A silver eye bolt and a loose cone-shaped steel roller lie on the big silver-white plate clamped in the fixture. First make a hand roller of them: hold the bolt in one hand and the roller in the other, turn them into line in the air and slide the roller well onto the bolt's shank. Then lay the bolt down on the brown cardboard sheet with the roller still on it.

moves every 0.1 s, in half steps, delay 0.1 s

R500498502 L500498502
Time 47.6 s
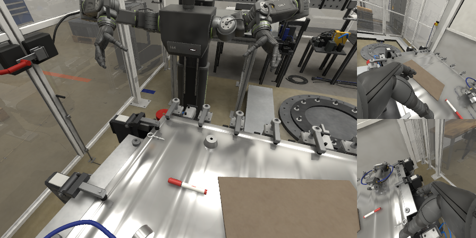C542 R441566411560562449420538453081t513490603i518589604m503590605r489590602l476588586e392548506 L569564398444556439420485559081t513510603i518411604m503411605r489410602l476412586e634542484

R500494502 L500494502
R500480502e500482498 L500480504e500482498
R500460504e500462500 L500460504e500462498
R500444504e500446500 L500444504e500446498
R500438504e500442500 L500438504e500444496
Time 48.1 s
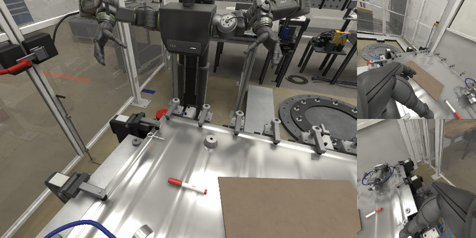C542 R441562411560562449420539453081t513490603i518589604m503590605r489590602l476588586e393545506 L569560397444556439420485559081t513510603i518411604m503411605r489410602l476412586e634540484

R500442502e500444500 L500442502e500444496
R500454502e500452500 L500454502e500452498
L500472502e500470498
Le500488498
hold
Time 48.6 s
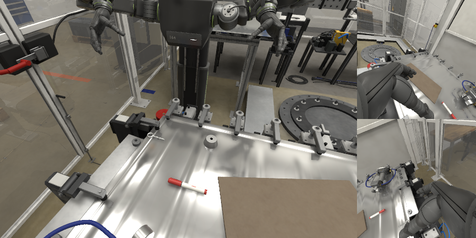C542 R441553411560562449420538453081t513490603i518589604m503590605r489590602l476588586e393534506 L569551398444556439420485559081t513510603i518411604m503411605r489410602l476412586e634529484

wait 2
Ri499500500m500494500r500499500
Ri497500500m500472495r500483501l501493503
Ri496500500m501453477r501456489l503469505
R498498502i496500500m502457463r502447464l506449489
Rm502476466r502464455l505454464
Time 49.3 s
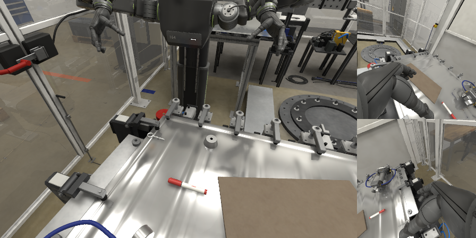C542 R441552411560562449420539453073t513490603i515589604m503561599r490570602l478577590e393534506 L569551398444556439420485559081t513510603i518411604m503411605r489410602l476412586e634529484

Rr501486468l505477460
Rm500498494l501497475
Rm500499496r500500498l500500494
Rt500502501i500497501r500501496l500500498 L498502502t500498501i500502501m500503500r500503500l500502501
R502500502498494506500t500508501i500492499 L498518500500508494500t500496501i500505501m500505500r500505500l500503502
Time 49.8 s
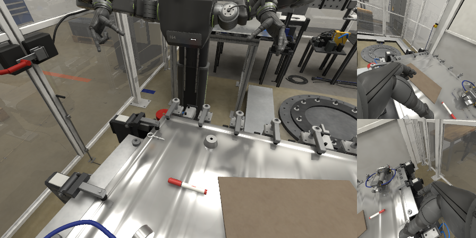C542 R441552411560562449420539453060t513489603i513588604m505537565r491533559l482533552e393534506 L569551398444556439420485559081t513510603i518411604m503411605r489410602l476412586e634529484

R504504500499486512500t500510498i500488493m500500499 L496540500499516488500t500496501m500505500r500505500
R506510496499478518500t500512494i500488489 L494562496499526480500t500494500i500505500m500505500r500505500
R510514491499474522500i500490488 L492578494499532476500t500497501i500501500m500501500r500504500l500504502
R511522485497470526500i500497494 L487584491499536472500t500490501i500504501m500502500r500503500
R517528481497468526500i500497496 L481584489499538472500t500498500i500502500m500502500l500501501
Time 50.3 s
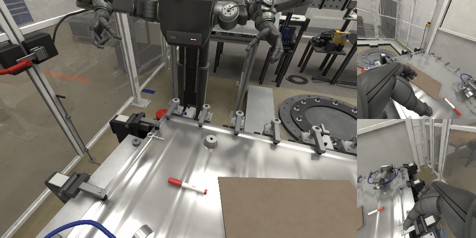C542 R442554411559567455422531445034t516508603i513571595m505537563r491534555l482533550e393534505 L568560397442561445427493568074t513504605i518418605m503417605r490417602l476416588e634529485

R521538477497468526500t499495490 L475580485498538470500t500494500i500504500l500501500
R523544475497468526500t499500488 L471576481500538470500t500488500i500507500m500504500
R526554471497468528500 L469572480500536470500t500503499i500499500m500501500
R528558468495468528500t500504494 L465568478499536472500
R532566466495468528500t500503497 L461564476499538472500
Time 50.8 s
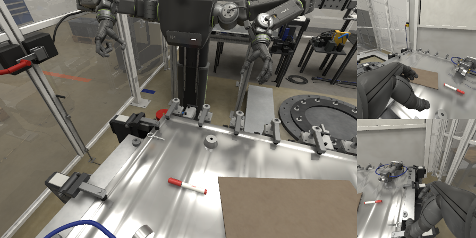C542 R446563406554578467433516428033t513507594i513568591m505537563r491534555l482533550e395536499 L563577393444573461449506586059t513493605i518424606m503420605r490418602l477421590e634535477

R534570464495468526500t500502500i501497500m500500499l500500499 L459560474499538472500
R536574462497468526500t500500501i500500501m500500499l500500499 L457556474499538472500t500501500
R538576462497468526500t500501499m501500500l501500500e531516448 L455554474499538472500
R538580462497468528500i500501500m500500501l500500501 L452552472499538472500
R538584462495468528500 L452552472498538470500
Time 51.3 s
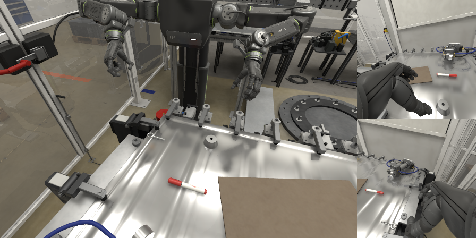C542 R453578398544587478450503413029t513510592i513567592m505537562r491534555l482533550e400540489 L554591388451584475477515596070t513502604i518420606m503420605r490418602l477421590e632552465

R538586462497468528500 L452550472498538470500
R536586462497468526500 L453550474498538470500
R536588462497468526500 L453548474498538470500
R534588464495468526500 L455546474497538472500
R532588466495468528500 L457548476497538472500
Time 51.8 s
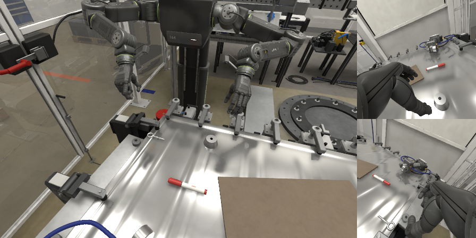C542 R461596389530594485473493404028t513511590i513567591m505537563r491534555l482533550e408546478 L545602382465593487508517598070t513502604i518420606m503420605r490418602l477421590e624572455

R530586468495468528500 L459550478497538472500
R529584472495468528500 L461550482498538470500
R527582475497468526500 L465552484498538470500
R525580479497470526500 L467554486498538470500
R521580481497472524500 L471558487499536474500
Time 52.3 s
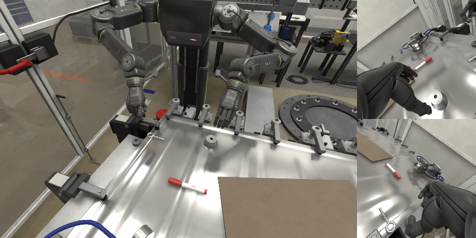C542 R467615382513598488498488401028t513511590i513567591m505537563r491534555l482533551e418553469 L537613377483598493538513592070t513502604i518420606m503420605r490418602l477421590e614580447

R517578485497478518500 L477564489499528480500
R512572491497486512500 L484568493497518486500
R506548498 L490550499
L494526502
R500506502
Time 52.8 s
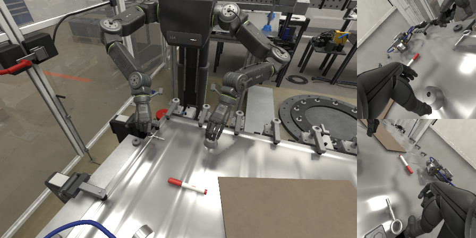C542 R470631378502599488515488402028t513511590i513567591m505537563r491534555l482533551e426561464 L533627374495600494556507582070t513502604i518420606m503420605r490418602l477421590e607585443

L498500504500500500500
hold
R498498502
hold
hold
R496496506 L498496504
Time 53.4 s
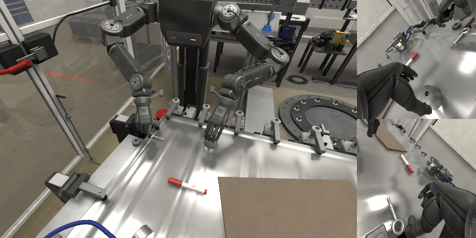C542 R470632378502599488515488402028t513511590i513567591m505537563r491534555l482533551e426562464 L533628374496600494556507582070t513502604i518420606m503420605r490418602l477421590e607586443

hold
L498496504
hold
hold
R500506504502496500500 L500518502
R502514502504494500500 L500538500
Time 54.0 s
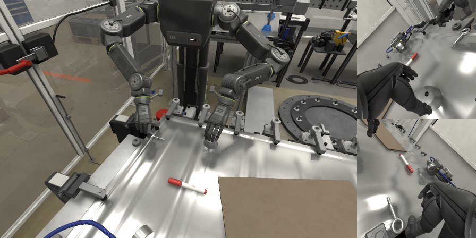C542 R470632378502599488514488402028t513511590i513567591m505537563r491534555l482533551e426562465 L533628375496600494556507582070t513502604i518420606m503420605r490418602l477421590e607586444

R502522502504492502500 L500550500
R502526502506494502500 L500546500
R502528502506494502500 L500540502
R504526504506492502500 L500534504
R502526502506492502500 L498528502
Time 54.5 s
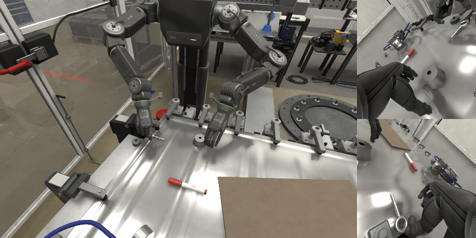C542 R470636378502600491519491402028t513511590i513567591m505537563r491534555l482533551e428563463 L533636374496600494556507582070t513502604i518420606m503420605r490418602l477421590e605589445

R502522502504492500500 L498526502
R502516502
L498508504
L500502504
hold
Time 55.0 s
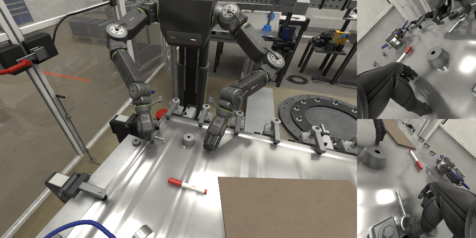C542 R471641378502600495524494403028t513511590i513567591m505537563r491534555l482533551e431566463 L533641374496600494556507582070t513502604i518420606m503420605r490418602l477421590e604591445

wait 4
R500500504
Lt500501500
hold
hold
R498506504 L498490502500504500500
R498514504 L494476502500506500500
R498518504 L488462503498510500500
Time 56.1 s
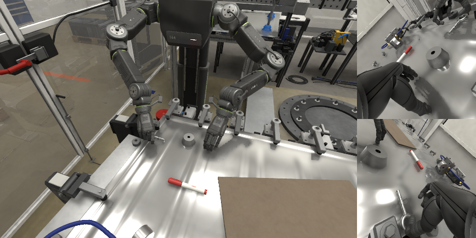C542 R471641378502600494523494403028t513511590i513567591m505537563r491534555l482533550e431566463 L533641374496600495557506582070t513502604i518420606m503420605r490418602l477421590e604591445

R498516502 L480454505498512500500
R498510498 L472452507498514500500
R500506494 L466452508500516500500
R499504482 L456458508500518500500
R501504472500500500500 L448466507500518500500
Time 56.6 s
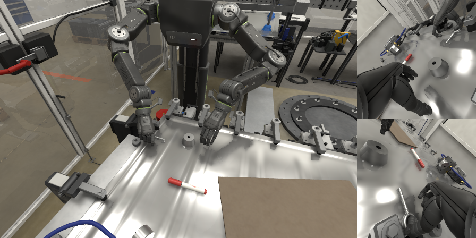C542 R471644378502600495523494403029t513511590i513567591m505537563r491534555l482533551e433568462 L530634375496600494563507578070t513502604i518420606m503420605r490418602l477421590e604588443

R500504462 L442476507500518500500
R500502460 L440484509500518500500
R499492472 L442488509500518500500
R499478488 L446494509500516500500
R498460508500500500500 L452498509500516500500
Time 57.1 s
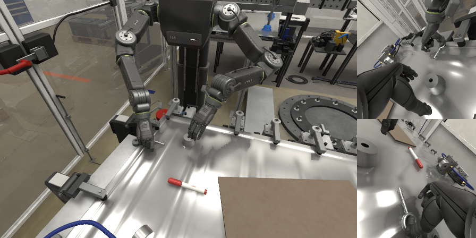C542 R471644371502600496524495403029t513511591i513567591m505537563r491534555l482533551e441572460 L517628376495600495573507568070t513502604i518420606m503420605r490418602l477421590e597588438

R495448524502500502500 L458502510500514500500
R492450542506500502500e454444504 L472502507
R491460553508500502500
R494476542508500502500
R497488526
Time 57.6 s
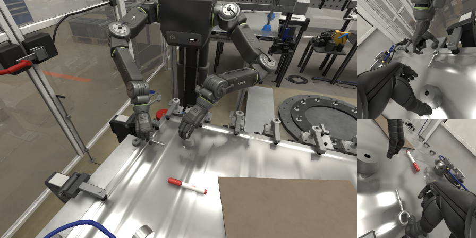C542 R470636375501600497524497403028t513511590i513567591m505537563r491534555l482533551e434563461 L510628377495600496579507561070t513502604i518420606m503420605r490418602l477421590e592589436

R499496512
hold
L500498504
hold
hold
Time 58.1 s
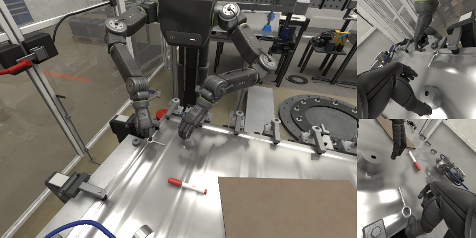C542 R469634378500600500524500403028t513511590i513567591m505537563r491534555l482533551e431560462 L510628377495600496579507561070t513502604i518420606m503420605r490418602l477421590e592590436

R500502504500514500500 L500510502
R500508504500528500500 L500522502
R500514504500540500500 L498530502
R500514504498542500500 L498532502
R500514504498544500500 L498528502
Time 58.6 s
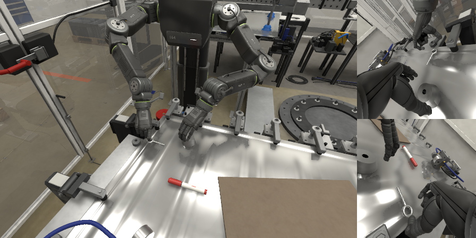C542 R469636378500600500508500400028t513511590i513567591m505537563r491534555l482533551e433560461 L510632377495600496579507561070t513502604i518420606m503420605r490418602l477421590e592591437

R500514506498542500500 L500526502e496504500
R498516506500542500500 L500520502
R498518506500542500500 L500518502
R500522504500538502500 L498516502
R500526504500530502500 L498516502
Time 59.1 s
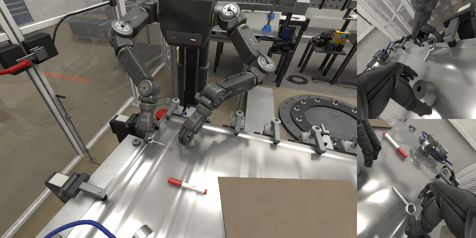C542 R469640378501600500477500403028t513511590i513567591m505537563r491534555l482533551e437562459 L510637377495600496579507561070t513502604i518420606m503420605r490418602l477421590e591592437

R500526504500518502500 L500514502
R498526504 L500514504
L500510504
hold
hold
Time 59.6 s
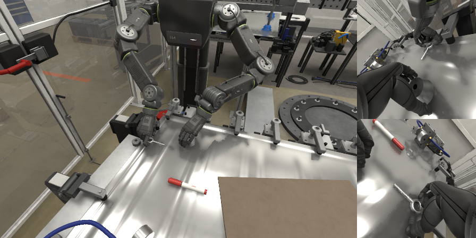C542 R470645378500600500467500406028t513511590i513567591m505537563r491534555l482533551e442566459 L510640377495600496579507561070t513502604i518420606m503420605r490418602l477421590e591593438

R500500504
hold
L498498502
R498500502 Lt500494500i500504500m500506500r500506500l500506501
R496502502i499500500 L498496502t500488500i500510500m500511500r500511500
R496502500 L498496502i500510500r500511500l500505501
R496502502i499501500 Lt500492500i500503500m500502500r500505500l499500499
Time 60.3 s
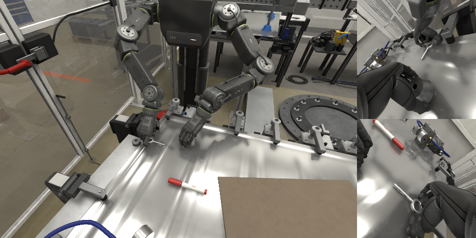C542 R470645378500600500467500406028t513511590i513567591m505537563r491534555l482533551e442566459 L510640377495600496579507561055t513495605i518426606m503427605r490426602l478429593e591593438

Lt500499500m500501500l499497499
Lt500497500i500501500m500501500r500503500l499500499
Lt501489499i500506499m500504499r500505500l499502499
Ri500501501 Lt501480497i500511499m500506499
Lt501479497i500510499
Ri499501501 Lt501483498m500506500r500502500l500500499
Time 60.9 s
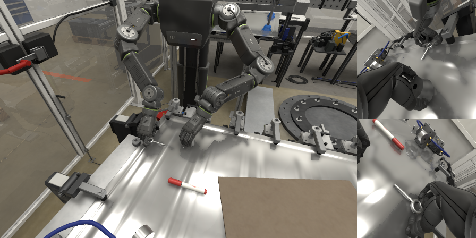C542 R469645378500600500467500406028t513511590i513567591m505537563r491534555l482533551e442566459 L510640377495600496579507561047t513489604i518430605m503430605r490434602l477433593e590593438

Lt501489499i500507500m500505500r500503500l500502499
Rt499500500 Lt500492500i500505500m500504500
Lt500494500i500504500
L496500502t500496500i499503500m500503500
Ri499502501 Lt500496500
Lt500497500i500502500m500502500
Lt501497500i500501500
hold
Rt500499500 Lt501495500i500502500
Rt501502500i500498501 L500500502t501493500i500503500
Rt501505500i500495500 L512500503500498500500
L526500507500496500500
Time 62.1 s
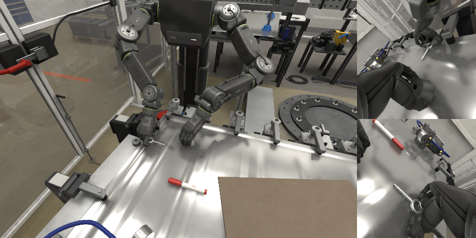C542 R469645378500600500467500406027t513512590i513567591m505537563r491534555l482533551e442566459 L510640377495600496579507561048t512491605i518430605m503431606r490437602l477435591e590593437

Ri501495500 L545500512500492500500t500496500
Rt500502500i500495501 L559500515500488500500t499497499
R500500504 L565500517500486500500t499498499
Rt500502500i500496501 L567500517500486500500i500503500
Rt501502500i501495500 L567500521500486500500
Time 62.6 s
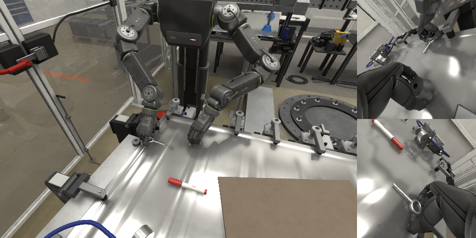C542 R469645378500600500467500406019t513517590i514560591m505537563r491534555l482533551e442566459 L520640379495600495574507567048t513490604i518429606m503430606r490437602l477435591e598592441

Rt501504500i501495500 L565500525500484500500t499498500
Rt500502499i500497499m500500499l501500499 L562500531500482500500t499499500
Rt500510497i501491496m500500497r500500498l501500498 L558500537500482500500
Rt502516494i503485492 L552500543500482500500
Rt502518494i503484492m500500497r500500497l501500498 L549500550502480498500
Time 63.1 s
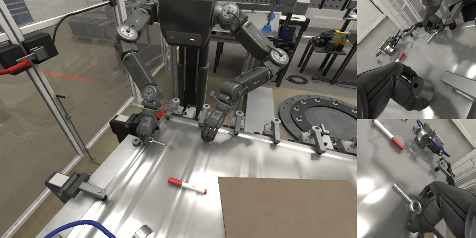C542 R469645378500600500467500406015t513519590i514557591m505537561r491534554l482533549e442566459 L533640384495600494566508575048t513490604i518429606m503430606r490437602l477435591e609589448

Rt502518493i503482491m500500497l501500498 L545500552502480498500
Ri503482492r500500498 L543500554502480498500t500499500
Rm500500497r500500498l500500498 L537500548500482500500
Rt504518493r500500498l500500498 L530500540500486500500
L517500527
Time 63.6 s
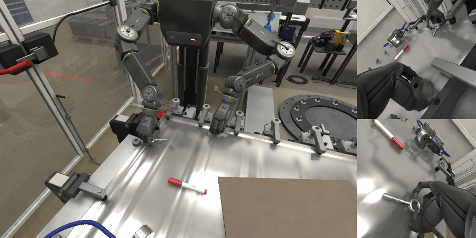C542 R469645378500600500467500406012t510521590i526554591m505537557r492534551l482533546e442566459 L542640394496600494554508584048t512490604i518429606m503430606r490437602l477435591e619584456

Rt508517493i491485491m500500498r500500498l500500498 L509500514502496500500
Rt509517492i492484490m500500498r500501498
Lt501498500
Rt510516492i494482489m500501498r500501499l500501499
Ri502481491r500501499 Li499502500
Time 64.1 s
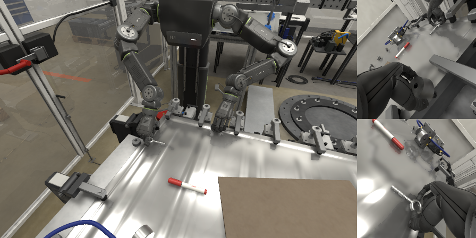C542 R469645378500600500467500406013t515522591i514558592m505537554r492534549l482533544e442566459 L544640397496600494552507585048t513491604i518429606m503431606r490437602l477435591e621583458

R500500504 Lt500499500i500501500m500501500
R500496504 Lt499500500i501500500m500500501
R500490504t498516492i503482491r500501499l500501499 Lt500501500i500499500m500499500r500499500l500499500
R498486502 Lt500502500i500498500m500498500r500498500l500498500
R498480502 L498498504498500500500t500503500i500497500m500497499r500497500l500497500
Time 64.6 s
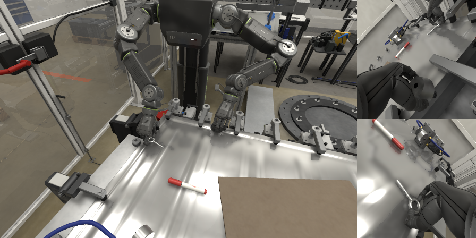C542 R469645378500600500467500406014t520521590i514557592m505538553r492535547l482534543e442566459 L544640396496600495552507585050t512492604i518428605m503430606r490436602l477435591e621583458

R498476502 L498498504t500503500i500497500m500497500r500496500l500496500
R498474504 L498500504494500502500t500509500i500492500m500492500r500487500l501491500
R500472504 L498504504490500505500t500509500m500492500r500485500l501489498
R500472504t497516493 L498506506488500507500i500496500l500489497
R498472502 L496508508486500509500t500503500
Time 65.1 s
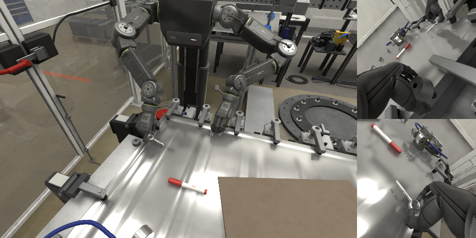C542 R469640378500600500467500406014t519521590i514557592m505538553r492536547l482535543e440563459 L544641397494599491552511585068t512501604i518420606m503421606r490422602l477423591e621583459

R498476502 L496506506488500509500l499496498
R498480502 L496506506488500507500
R498484502
Rt499517492i504481490
hold
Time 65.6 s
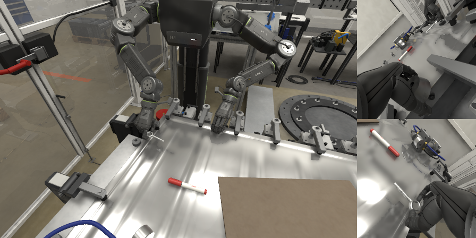C542 R469636378500600500467500406014t517521591i514557592m505538553r492536547l482535543e439560459 L543642397490598483551519584070t512503604i518420606m503420606r490419602l477421590e623584461

hold
hold
Lt500494500i500504500m500504500r500505500l500506502
R500498504
Li500504500m500504500r500505500
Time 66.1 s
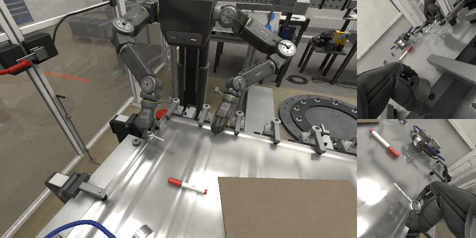C542 R469635378500600500467500406014t516521591i514557592m505538553r492536547l482535543e439560459 L543642397490598483551520584066t512500604i518422606m503421606r490422602l478425592e623584462

Lt500495500i500504500m500505500r500505500l499502499
Lt500495500i500504500m500505500r500505500
Rt499517492 Lt500495500i500504500m500505500r500505500l499500499
Lt501500500i500504500m500505500r500505500l500503500
Li500504500m500500499r500505500l500505500
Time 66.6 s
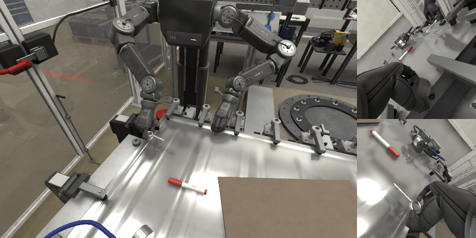C542 R469635378500600500467500406014t516521591i514557592m505538553r492536547l482535543e439560459 L543642397490598483551520584054t512494604i518427606m503427606r490429602l477429592e623584462

Lt501488500i499505500m500503500r500502500l500501500
Lt501474497i499510500m501506499
Lt502464492i499516498m501509498
Lm501510498
Li499519498m501513498r500502500l500501500
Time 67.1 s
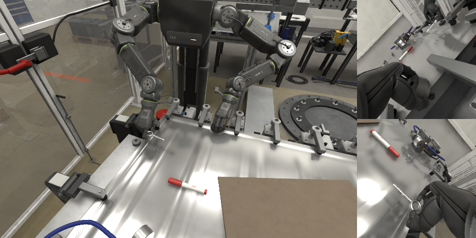C542 R469635378500600500467500406014t515521591i514558592m505538553r492536547l482535543e439560459 L543642397490598483551520584051t513490605i518428606m503427605r490432602l477431592e623584462

Li499520497
hold
Lr500504499
Rt499517492
hold
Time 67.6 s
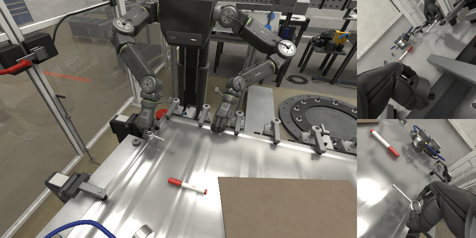C542 R469635378500600500467500406014t515521591i514557592m505538553r492536547l482535543e439560459 L543642397490598483551520584050t513490605i518428605m503427605r489434602l477432592e623584462

hold
hold
hold
hold
hold
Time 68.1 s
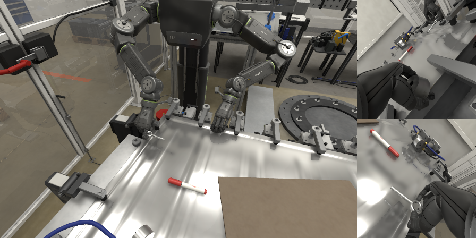C542 R469635378500600500467500406014t513521591i514558592m505538553r492536547l482535543e439560459 L543642397490598483551520584050t513490605i518428605m503427605r489434602l477432592e623584462

hold
hold
Lt500468492r501503500
hold
hold
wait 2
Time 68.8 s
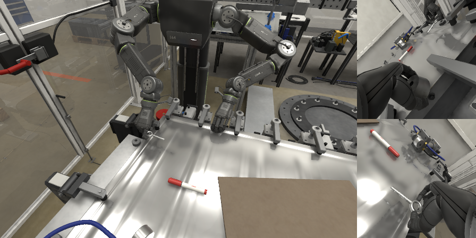C542 R469635378500600500467500406014t512521591i514558592m505538553r492536547l482535543e439560459 L543642397490598483551520584050t512490605i518428605m503427605r490434602l477432592e623584462

L500496504
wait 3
L500490504
L500484502498500500500
L498474502496500502500
R498498504 L498468500492500504500
Rt503517493 L496458494485500511500
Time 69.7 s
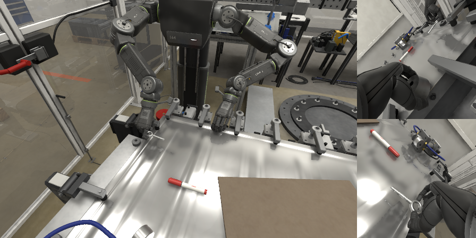C542 R469635378500600500467500406014t512521591i514558592m505538553r492536547l482535543e439560459 L544641397489598483551520584050t512490605i518428605m503427605r490434602l477432592e623583462

L495450488479500513500
L495458490481500511500
hold
L498490500
hold
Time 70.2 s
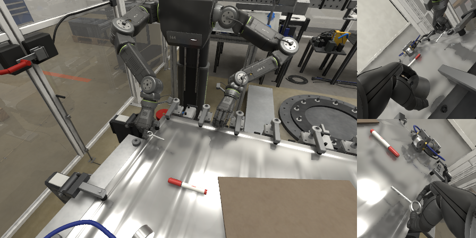C542 R469635378500600500467500406015t513520591i514557592m505538553r492536547l482535543e439560459 L543633395483595472549532581050t512490605i518428605m503427605r490434602l477432592e625582463

Lt502467492m500513498
hold
R498490504 L498482496492500504500e500496498
R496480506498498498500 L493460484479500513500e502500506
R492468506500494498500 L489436473467500520500
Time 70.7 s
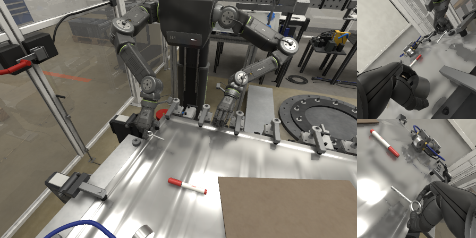C542 R469635378500600500467500406015t513520591i514557592m505538553r492536547l482535543e439560459 L543632394482594470549535580050t512491605i518428605m503428605r490434602l477432592e625582464

R492462506500492498500 L486424467461500522500
R490456509500490498500 L486418465459500524500
R492448508500490498500 L486418465459500524500
R491442511500488500500 L488428471463504524500
R493438510502488500500 L491442480471508522500
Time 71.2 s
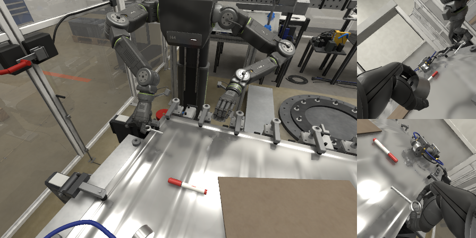C542 R468628379501600500472500404015t513520591i514557592m505538553r492536547l482535543e434554460 L540618386468580448541561568050t512491605i518428605m503428605r490434602l477432592e625586467

R493438512502488500500 L491452486477516521500
R495438512502488498500 L488454493481522525500
R495438514500488498500 L482448495481526529500
R497438514500486498500 L476446499482528531500
R499438514500486498500 L470444502482530533500
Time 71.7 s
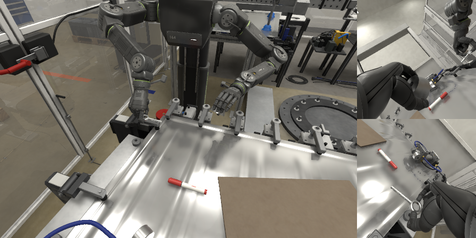C542 R467614381501600501482501402015t513520591i514557592m505538553r492536547l482535543e429546463 L536605382446560441535579550050t512491605i518429605m502428605r490434602l477432592e621595471

R501436514502486498500 L466444504484530533500
R503438514502488498500 L462444508488530535500
R503438514502488498500 L458444510490530535500
R505440514502486498500 L457446512492532534500
R507440514500486498500 L457448512494532534500
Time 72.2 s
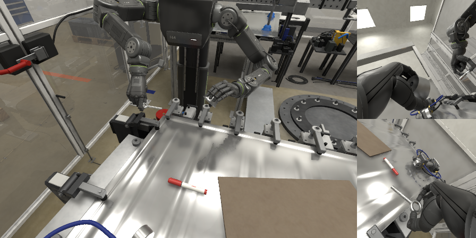C542 R467602383502600501490501400015t513520591i514557592m505538553r492536547l482535543e425540466 L529594382424541449524590536050t512491605i518429605m502428605r490434602l477432592e613605471

R509440514500484498500 L457450514496532536500t502466491i499518498m501512498r500501500
R513440515500484500500 L457452514498532536500
R515440515502484500500 L457456516500532536500
R517440513502484498500 L459458516502532534500
R521442513502484498500 L461462514504534534500
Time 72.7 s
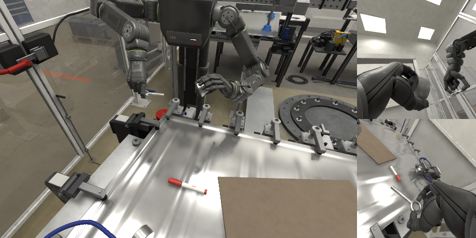C542 R470589386502600502503502400015t513520591i514557592m505538553r492536547l482535543e423534468 L518583386405515471506595530050t512491605i518429605m503428605r489434602l477432592e602610465

R527446511502482498500 L463466514506534532500e442516469
R533450510500480498500 L467470512508534532500e442514471
R538452508500480498500 L471476512510534532500e444512473
R538460506500480498500 L476480509510534532500
R538470502502482498500 L480484507512534529500
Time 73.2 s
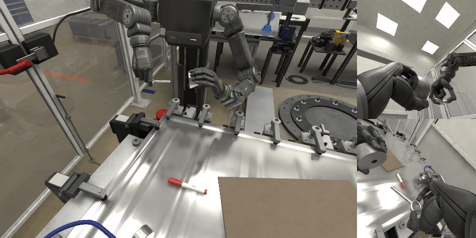C542 R476578387503600503516502401015t513520591i514557592m505538553r492536547l482535543e424531469 L511576388400492496491593535050t512491605i518429605m503428605r489434602l477432592e591613459

R536480500502484498500 L484488505511532527500
R536488498502486498500 L488492505511528521500
R528492501500488498500 L492496504509520516500
hold
R506496504 L496496504
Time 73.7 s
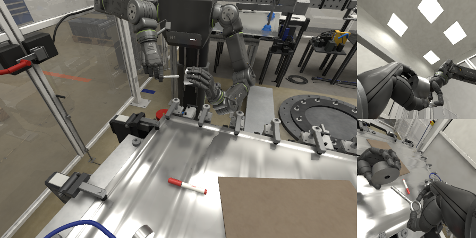C542 R483575386504600505526504404015t513520591i514557592m505538553r492536547l482535543e428531466 L508575389404476514484588544050t512491605i518429605m503428605r489434602l477432592e583614455

hold
hold
hold
R506496504
R512496503e514492495
R518494503e520490493
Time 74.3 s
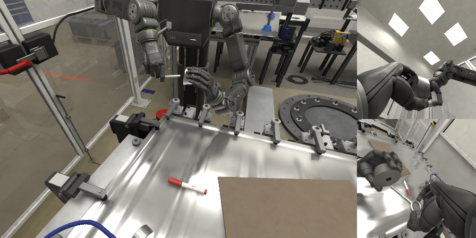C542 R485574386504600504528503404015t513520591i514557592m505538553r492536547l482535543e429531466 L508574389405474515483588545050t512491605i518429605m503428605r489434602l477432592e582614455

R520494503500502502500e522492493 L500496504
R518494503
R514496503
R510498501
hold
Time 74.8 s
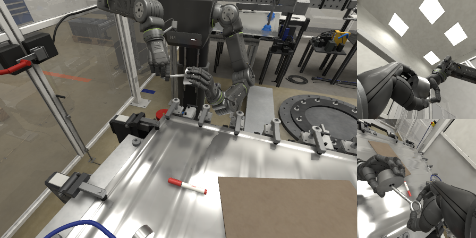C542 R489574386503600505527504404015t513520591i514557592m505538553r492536547l482535543e432529465 L508574389405474515483588545050t512491605i518429605m503428605r489434602l477432592e583614455

R502498502
R500498500
R500498498
R498498500498502500500
R498498508498514500500
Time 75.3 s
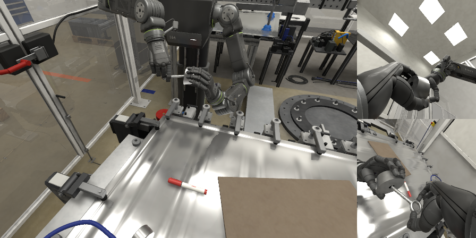C542 R489574385503600505527504404015t513520591i514557592m505538553r492536547l482535543e434529464 L508574389405474515483588545050t512491605i518429605m503428605r489434602l477432592e583614455

R497496516496526500500
R497496524496536500500
R499496528496540500500
R500498530496542500500
R502498530498542500500
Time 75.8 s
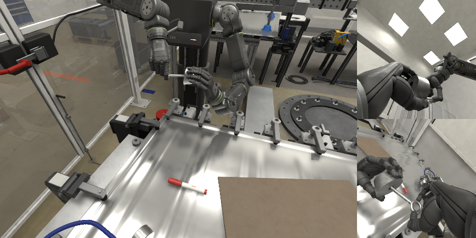C542 R489574388504600502507501400015t513520591i515557592m505538553r492536547l482535543e433525466 L508574389405474515483588545050t512491605i518429605m503428605r489434602l477432592e583614455

R504498530498540500500
R505498526498534500500
R503498520498524502500
hold
hold
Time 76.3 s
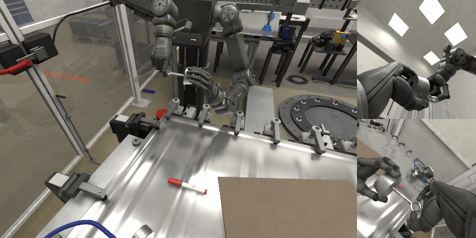C542 R490574392504600499482500402015t513520591i515557592m505538553r492536547l482535543e436520467 L508574389405474515483588545050t512491605i518429605m503428605r489434602l477432592e583614455

hold
hold
R504498504500502500500
R510500505500504500500
R516500503
R518500501
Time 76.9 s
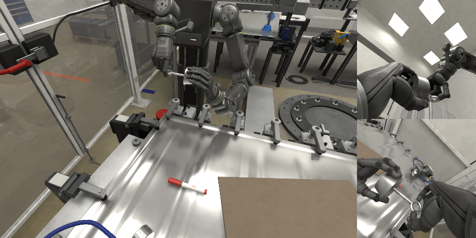C542 R491574393503600499480500402015t513520591i515557592m505538553r492536547l482535543e437520467 L508574389405474515483588545050t512491605i518429605m503428605r489434602l477432592e583614455

R522498499
R524500497
R526500497
R526500497
R524500499
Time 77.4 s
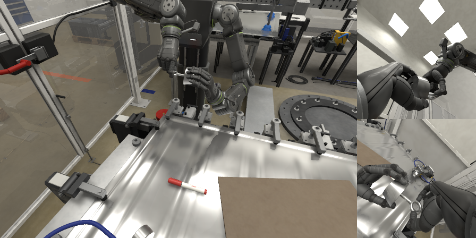C542 R496574392503600499479500402015t513520591i515557592m505538553r492536547l482535543e442520465 L508574389405474515483588545050t512491605i518429605m503428605r489434602l477432592e583614455

R522500499
R516500499
R512498499
R506498502
hold
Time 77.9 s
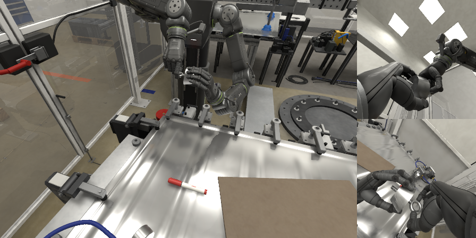C542 R500575390503600499479500402015t514520591i514557592m505538553r492536547l482535543e446521464 L508574389405474515483588545050t512491605i518429605m503428605r489434602l477432592e582614455

hold
hold
R504498502
R508500502
hold
hold
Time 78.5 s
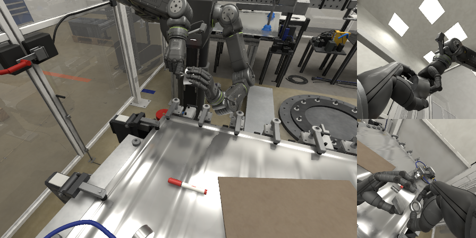C542 R501575390503600499479500402015t514520591i514557592m505538553r492536547l482535543e447521463 L508574389405474515483588545050t512491605i518429605m503428605r489434602l477432592e582614455

hold
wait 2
Rt502514495i502486493
Rt501505498i501495498
Rt500499500i501500500
Rt499499500i500501500 Lt504466491i498518498m502512498r501502500
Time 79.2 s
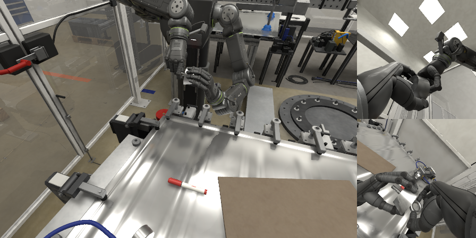C542 R502575390503600499479500402015t514520591i514557592m505538553r492536547l482535543e447521463 L508574389405474515483588545050t512491605i518429605m503428605r489434602l477432592e582614455

Rt499498500i500501500
Rt499497500i499502500
Rt499494500i499506499m500500501r500499501l500500501
Rt498490500i499511499m500499505r500498503l501498502
Rt498493499i499508499m500500505r500499505l500499503 Lr500501500
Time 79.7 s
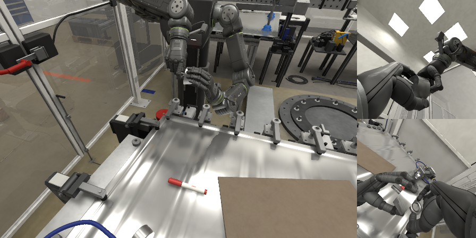C542 R502575390503600499479500402021t513516591i514561592m505538553r492536547l482535543e447521463 L508574389405474515484588545050t513491605i517429605m503428605r490435602l477432592e582614455

Rt500497500m500500505r500499504l501498504
Rt501500500m500500505l500499505
Rr500500502
Rr500500502
Rm500500501 Lt501467491
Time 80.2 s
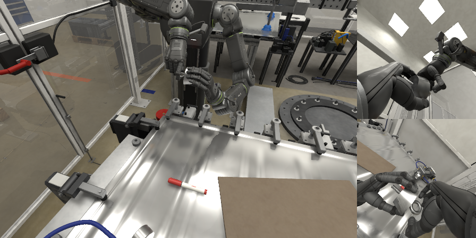C542 R502575390503600499479500402031t512510591i513569591m505537561r492534552l482532549e447521463 L508574389405474515483588545050t513491605i517429605m503428605r489435602l477432592e582614455

Rr500500502
hold
hold
R486488507
R473476511 L500496504498500500500
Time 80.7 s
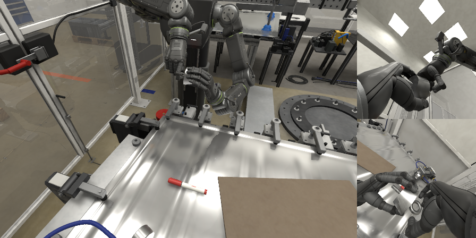C542 R502575390503600499479500402031t512510591i513569591m505537562r492534555l482532550e447521463 L508574389405474515483588545050t512491604i517429605m503428605r489434602l477432592e582614455

R455462516 L508490498488490505500
R443454519500502498500 L516484493478478507500
R435460521500508498500 L525478489473468511500
R429470524500514500500 L532474490471464514500
R417482530500520500500e450478533 L534472490469464516500
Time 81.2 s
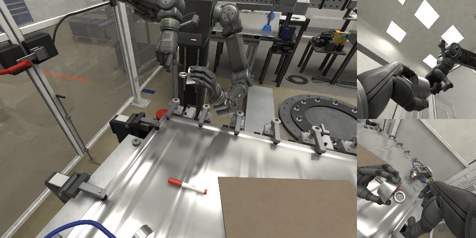C542 R494569392504600499478500402031t512510591i513569591m505537562r492534555l482532550e440518467 L510573388404473510478590538050t512491604i517429605m503428605r489434602l477432592e581615455

R402486537500524502500e446468545 L536472492469464516500
R390488542500524500500e443464553 L534474492469464514500
R384492544502524500500e439472557 L530476494469464512500
R384494544502524500500 L524480497468464508500
R384496544502524500500 L518486497468462506500
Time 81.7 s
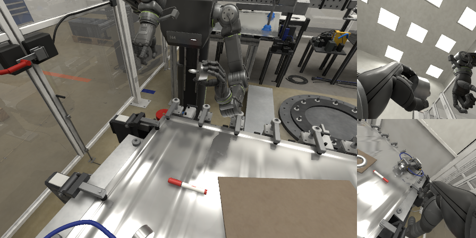C542 R476566398504600498464499407031t512510591i513569591m505537562r492534555l482532550e428511477 L518568385407463492462592509050t512491604i517429605m503428605r489434602l477432592e576617455

R386498544500526502500 L514490497470462502500
R388498542500528502500 L512492497470462500500
R412498535500528502500e468490542 L508494496470462496500
R437498527502526500500e491478528 L508496494470462496500
R467498516502518500500e507478514 L506498494470462494500
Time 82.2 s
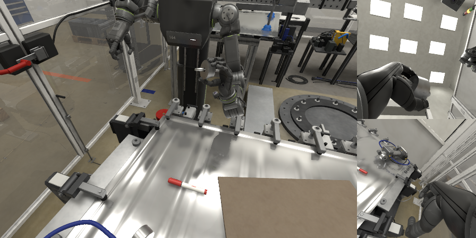C542 R450565407503600497446499416031t512510591i513569591m505537562r492534555l482532550e415511489 L522566383413457475463589474050t512491604i517429605m503428605r489434602l477432592e573617455

L506500492472462491500
L501502490471462489500
L497502486471462487500
L495504486471462485500
L495506484473460485500
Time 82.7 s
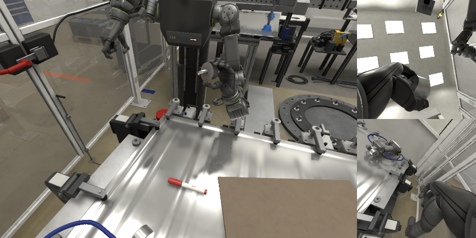C542 R446565409503600498440500420031t512510591i513569591m505537562r492534555l482532550e415508491 L523567380420455461479582447050t513491604i517429605m503428605r489434602l477432592e571616453

L497508482475460483500
L497508478475460483500
L495510474477462481500
L495512472477462479500
L494516470479462477500
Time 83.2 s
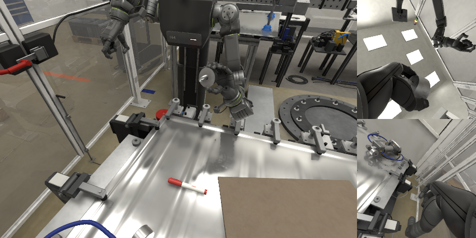C542 R446565409503600498440500420031t512510591i513569591m505537562r492534555l482532550e415508491 L522569374428455447506571430050t513491604i517429605m503428605r489434602l477432592e571614451

L496516468481462477500
L498516464483462475500i500519498m500511498
L500518460483460475500
L502520458483460473500
L502522456485462473500
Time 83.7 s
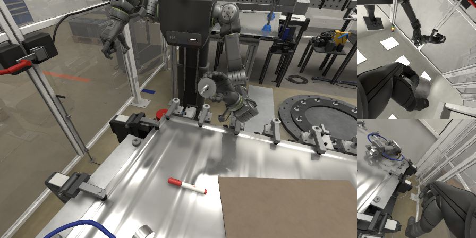C542 R446565409503600498440500420031t512510591i513569591m505537562r492534555l482532550e415508491 L522573366437458435537557427050t513491604i519429606m503428605r489434602l477432592e572613449

L506522454486462471500
L507522452488462471500
L511524449490462470500
L515526449490462470500
L519528447492462468500
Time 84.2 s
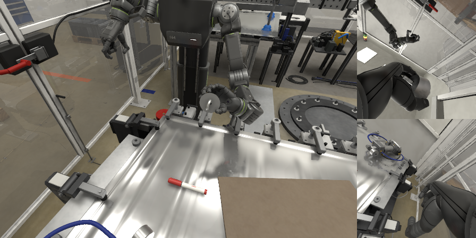C542 R446565409503600498440500420031t512510591i513569591m505537562r492534555l482532550e415508491 L523578356448461424564541435050t513491604i519429606m503428605r490434602l477432592e573610447

L521528447494462468500
L525528447496462468500e503490488
L529530446498462468500t500467491e501488488
L533532446500462466500
L537532446500462466500
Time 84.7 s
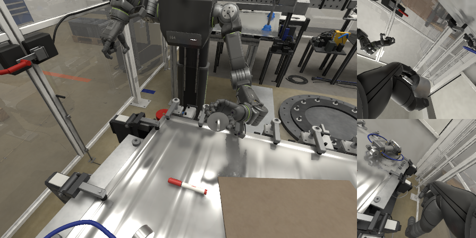C542 R446565409503600498440500420031t512510591i513569591m505537562r492534555l482532550e415508491 L529586342464468412588518457050t514490604i519428606m503428605r489434602l477432592e575608444

L543532448502464466500
L545534450504464468500
L552534451508464468500
L554534453508464468500t499468492i498520497m501513498r501502499
L552532461508468470500
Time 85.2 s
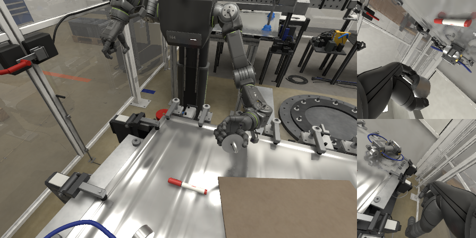C542 R446565409503600498440500420031t512510591i513569591m505537562r492534555l482532550e415508491 L538595330481476405598495482050t514490604i519428606m503428605r489434602l477432592e578605442

L546528470509472474500
L531516482507482484500r501504500
hold
hold
Lr500502499
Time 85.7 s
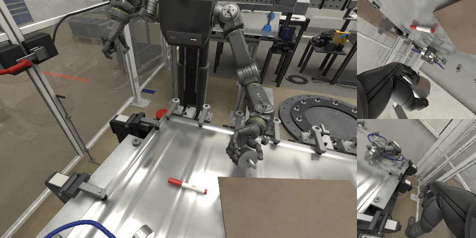C542 R446565409503600498440500420031t512510591i513569591m505537562r492534555l482532550e415508491 L547601323495483402598479498049t513490604i519428606m504428605r490434602l477432592e581602440

hold
L498496504t501467490i498523496m500515497r500504499l500501500
L508502500504494496500t502482493i499519496m500510499r499503500l500506500
L523512489507486488500t501482493i499518496m500509499l500510500
L537520482509480481500t501481492r500503500l500509500
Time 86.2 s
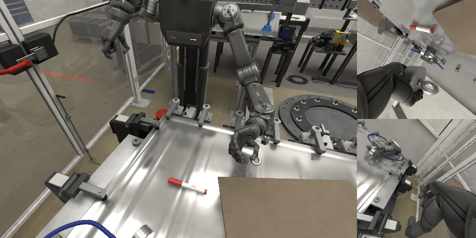C542 R446565409503600498440500420031t512510591i513569591m505537562r492534555l482532550e415508491 L547601323495484401598479499015t513470601i517441604m504442603r490438601l477434592e581601440

L541522482509480480500t500480491m500503500r500503500
L545524482511480477500t500479491i500514497m500501500
L553528481517476475500
L563536481520472471500i500513497m500502499r500503500
L571540484524470471500e515462479
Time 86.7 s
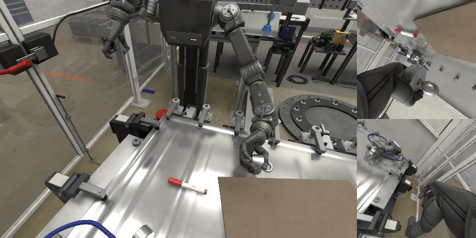C542 R446565409503600498440500420031t512510591i513569591m505537562r492534555l482532550e415508491 L556607318508490401593464511014t513470601i518442604m503445603r490442601l477443592e585597438

L562546491523474477500e501476484
L538552500519484487500t500481491i499513497r500502500e487490489
L512558505514492497500
L498562508510498501500
L494562508508500504500t500481492r500502500
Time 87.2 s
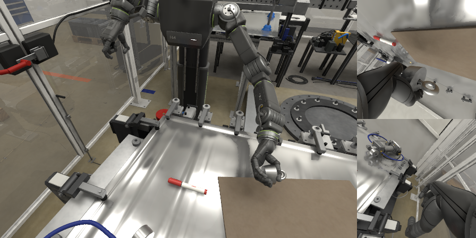C542 R446565409503600498440500420031t512510591i513569591m505537562r492534555l482532550e415508491 L568618316523502403584449518013t513469601i517441604m503446603r490445601l477443592e587593436

L496556508508500504500
L496546508
L496534506r500502500
L498526506
L498518506502500500500
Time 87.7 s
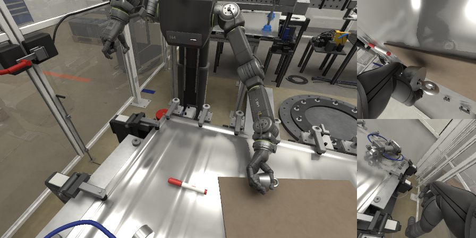C542 R446565409503600498440500420031t512510591i513569591m505537562r492534555l482532550e415508491 L567630316523506403585450516013t513469601i517441604m503446603r490447601l477443592e580594435

L498514506t499482492i500514497r500498501
L498514506
L498514506i500515496r500497501
L500512504
Lt505483493i500513497m501503499r500499500
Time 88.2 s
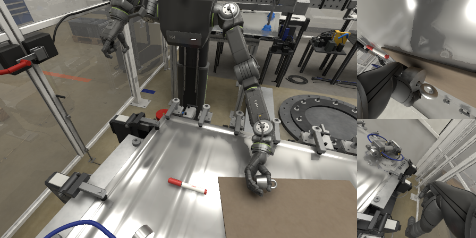C542 R446565410503600498440500420031t512510591i513569591m505537562r492534555l482532550e415508491 L567634317522507403585450516013t508469601i518441604m503446603r490446602l477443592e575594433

hold
hold
Lt506483493i499516496r500502499
Lt504487495i499512497r500501499
L502502506t501495499i500504500m500501500r500501500
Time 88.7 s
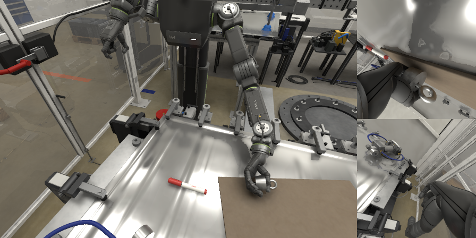C542 R446565409503600498440500420031t512510591i513569591m505537562r492534555l482532550e415508491 L567635316523508403585450516012t509469601i518442604m504446602r490446602l477443592e574593432

L500498506t499500500i500499500m500499500r500498501l500499500
L500496506t499501500i500499500m500498500r500497501l500498500
Lt500501500i500499500m500498500r500496500l500497500
L498494506t500502500i500499500m500498500r500496500l500497500
L498492506t501508501i500495500m500494501r500493500l500493500
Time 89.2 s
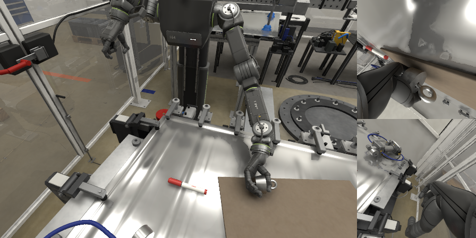C542 R446565409503600498440500420031t512510591i513569591m505537562r492534555l482532550e415508491 L567635317523508403585450516018t508471601i518439604m504443603r490444602l477441592e575593433

L496490504t503519503i500487501m500487502r500487500l500489500
L494488504t505524502i499483500m500483502r500487500l500488500
L492486504i499485499
L490482507t502506501i498490499m500497501
L490480507m500502500
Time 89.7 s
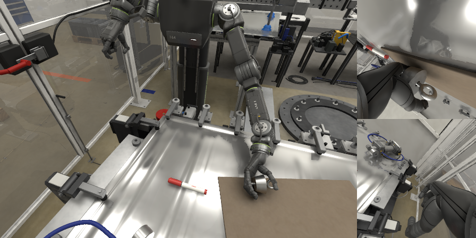C542 R446565409503600498440500420031t512510591i513569591m505537562r492534555l482532550e415508491 L566634316523507403585450516053t511491604i518424605m503428605r490430602l476428592e577594433

L490478507t500497500i499499500
L488476505t500498500i500502501
L484470505i500505501
L480466505i501507501
L476458507i501508500
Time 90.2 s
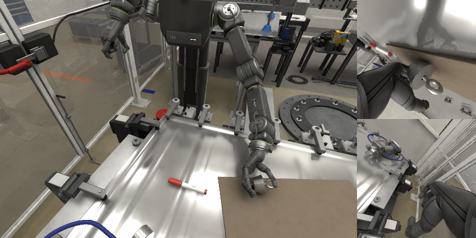C542 R446565409503600498440500420031t512510591i513569591m505537562r492534555l482532550e415508491 L564630316523507403585450516057t512493604i517419605m504428605r490428602l476426592e580594434

L472448507i501507500
L470436508i500504500
L473428513504500502500
L479422523510498501500
L490416537518496503500
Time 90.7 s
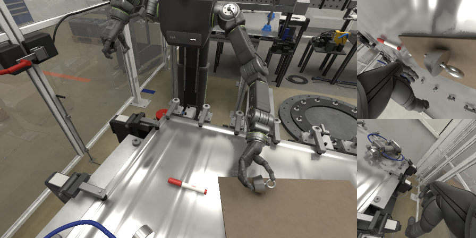C542 R446565409503600498440500420031t512510591i513569591m505537562r492534555l482532550e415508491 L559619317522508403585450515052t512493605i518428605m504428605r490428602l477426592e584593435

L501412550524494503500
L509410560530494504500
L511410565534494504500
L511410565536494504500
L511414561534494504500
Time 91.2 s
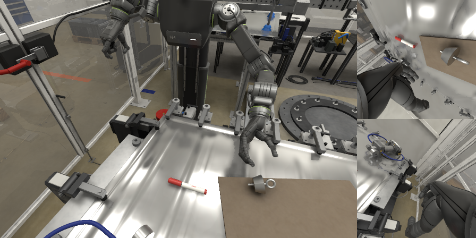C542 R446565409503600498440500420031t512510591i513569591m505537562r492534555l482532550e415508491 L558602327525525407586450510052t512493605i518428605m503428605r490428602l477426592e593590437

L508440546524496503500
L503466526
L501488510506500502500
hold
hold
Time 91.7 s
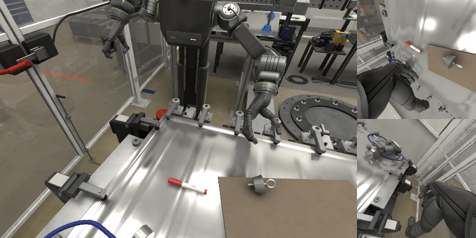C542 R446565409503600498440500420031t512510591i513569591m505537562r492534555l482532550e415508491 L560591335528540413586450504052t512493605i518428605m503428605r490428602l477426592e597584436

hold
hold
hold
hold
hold
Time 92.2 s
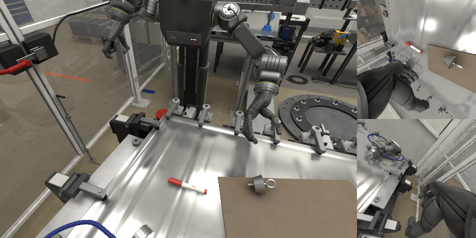C542 R446565409503600498440500420031t512510591i513569591m505537562r492534555l482532550e415508491 L560591335527541413587450504052t512493605i518428605m503428605r490428602l477426592e597584436

hold
hold
hold
hold
hold
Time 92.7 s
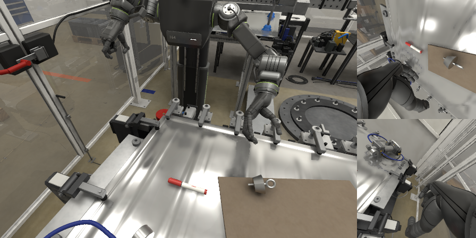C542 R446565409503600498440500420031t512510591i513569591m505537562r492534555l482532550e415508491 L560591335527541413587450504052t512493605i518428605m503428605r490428602l477426592e597584436

done
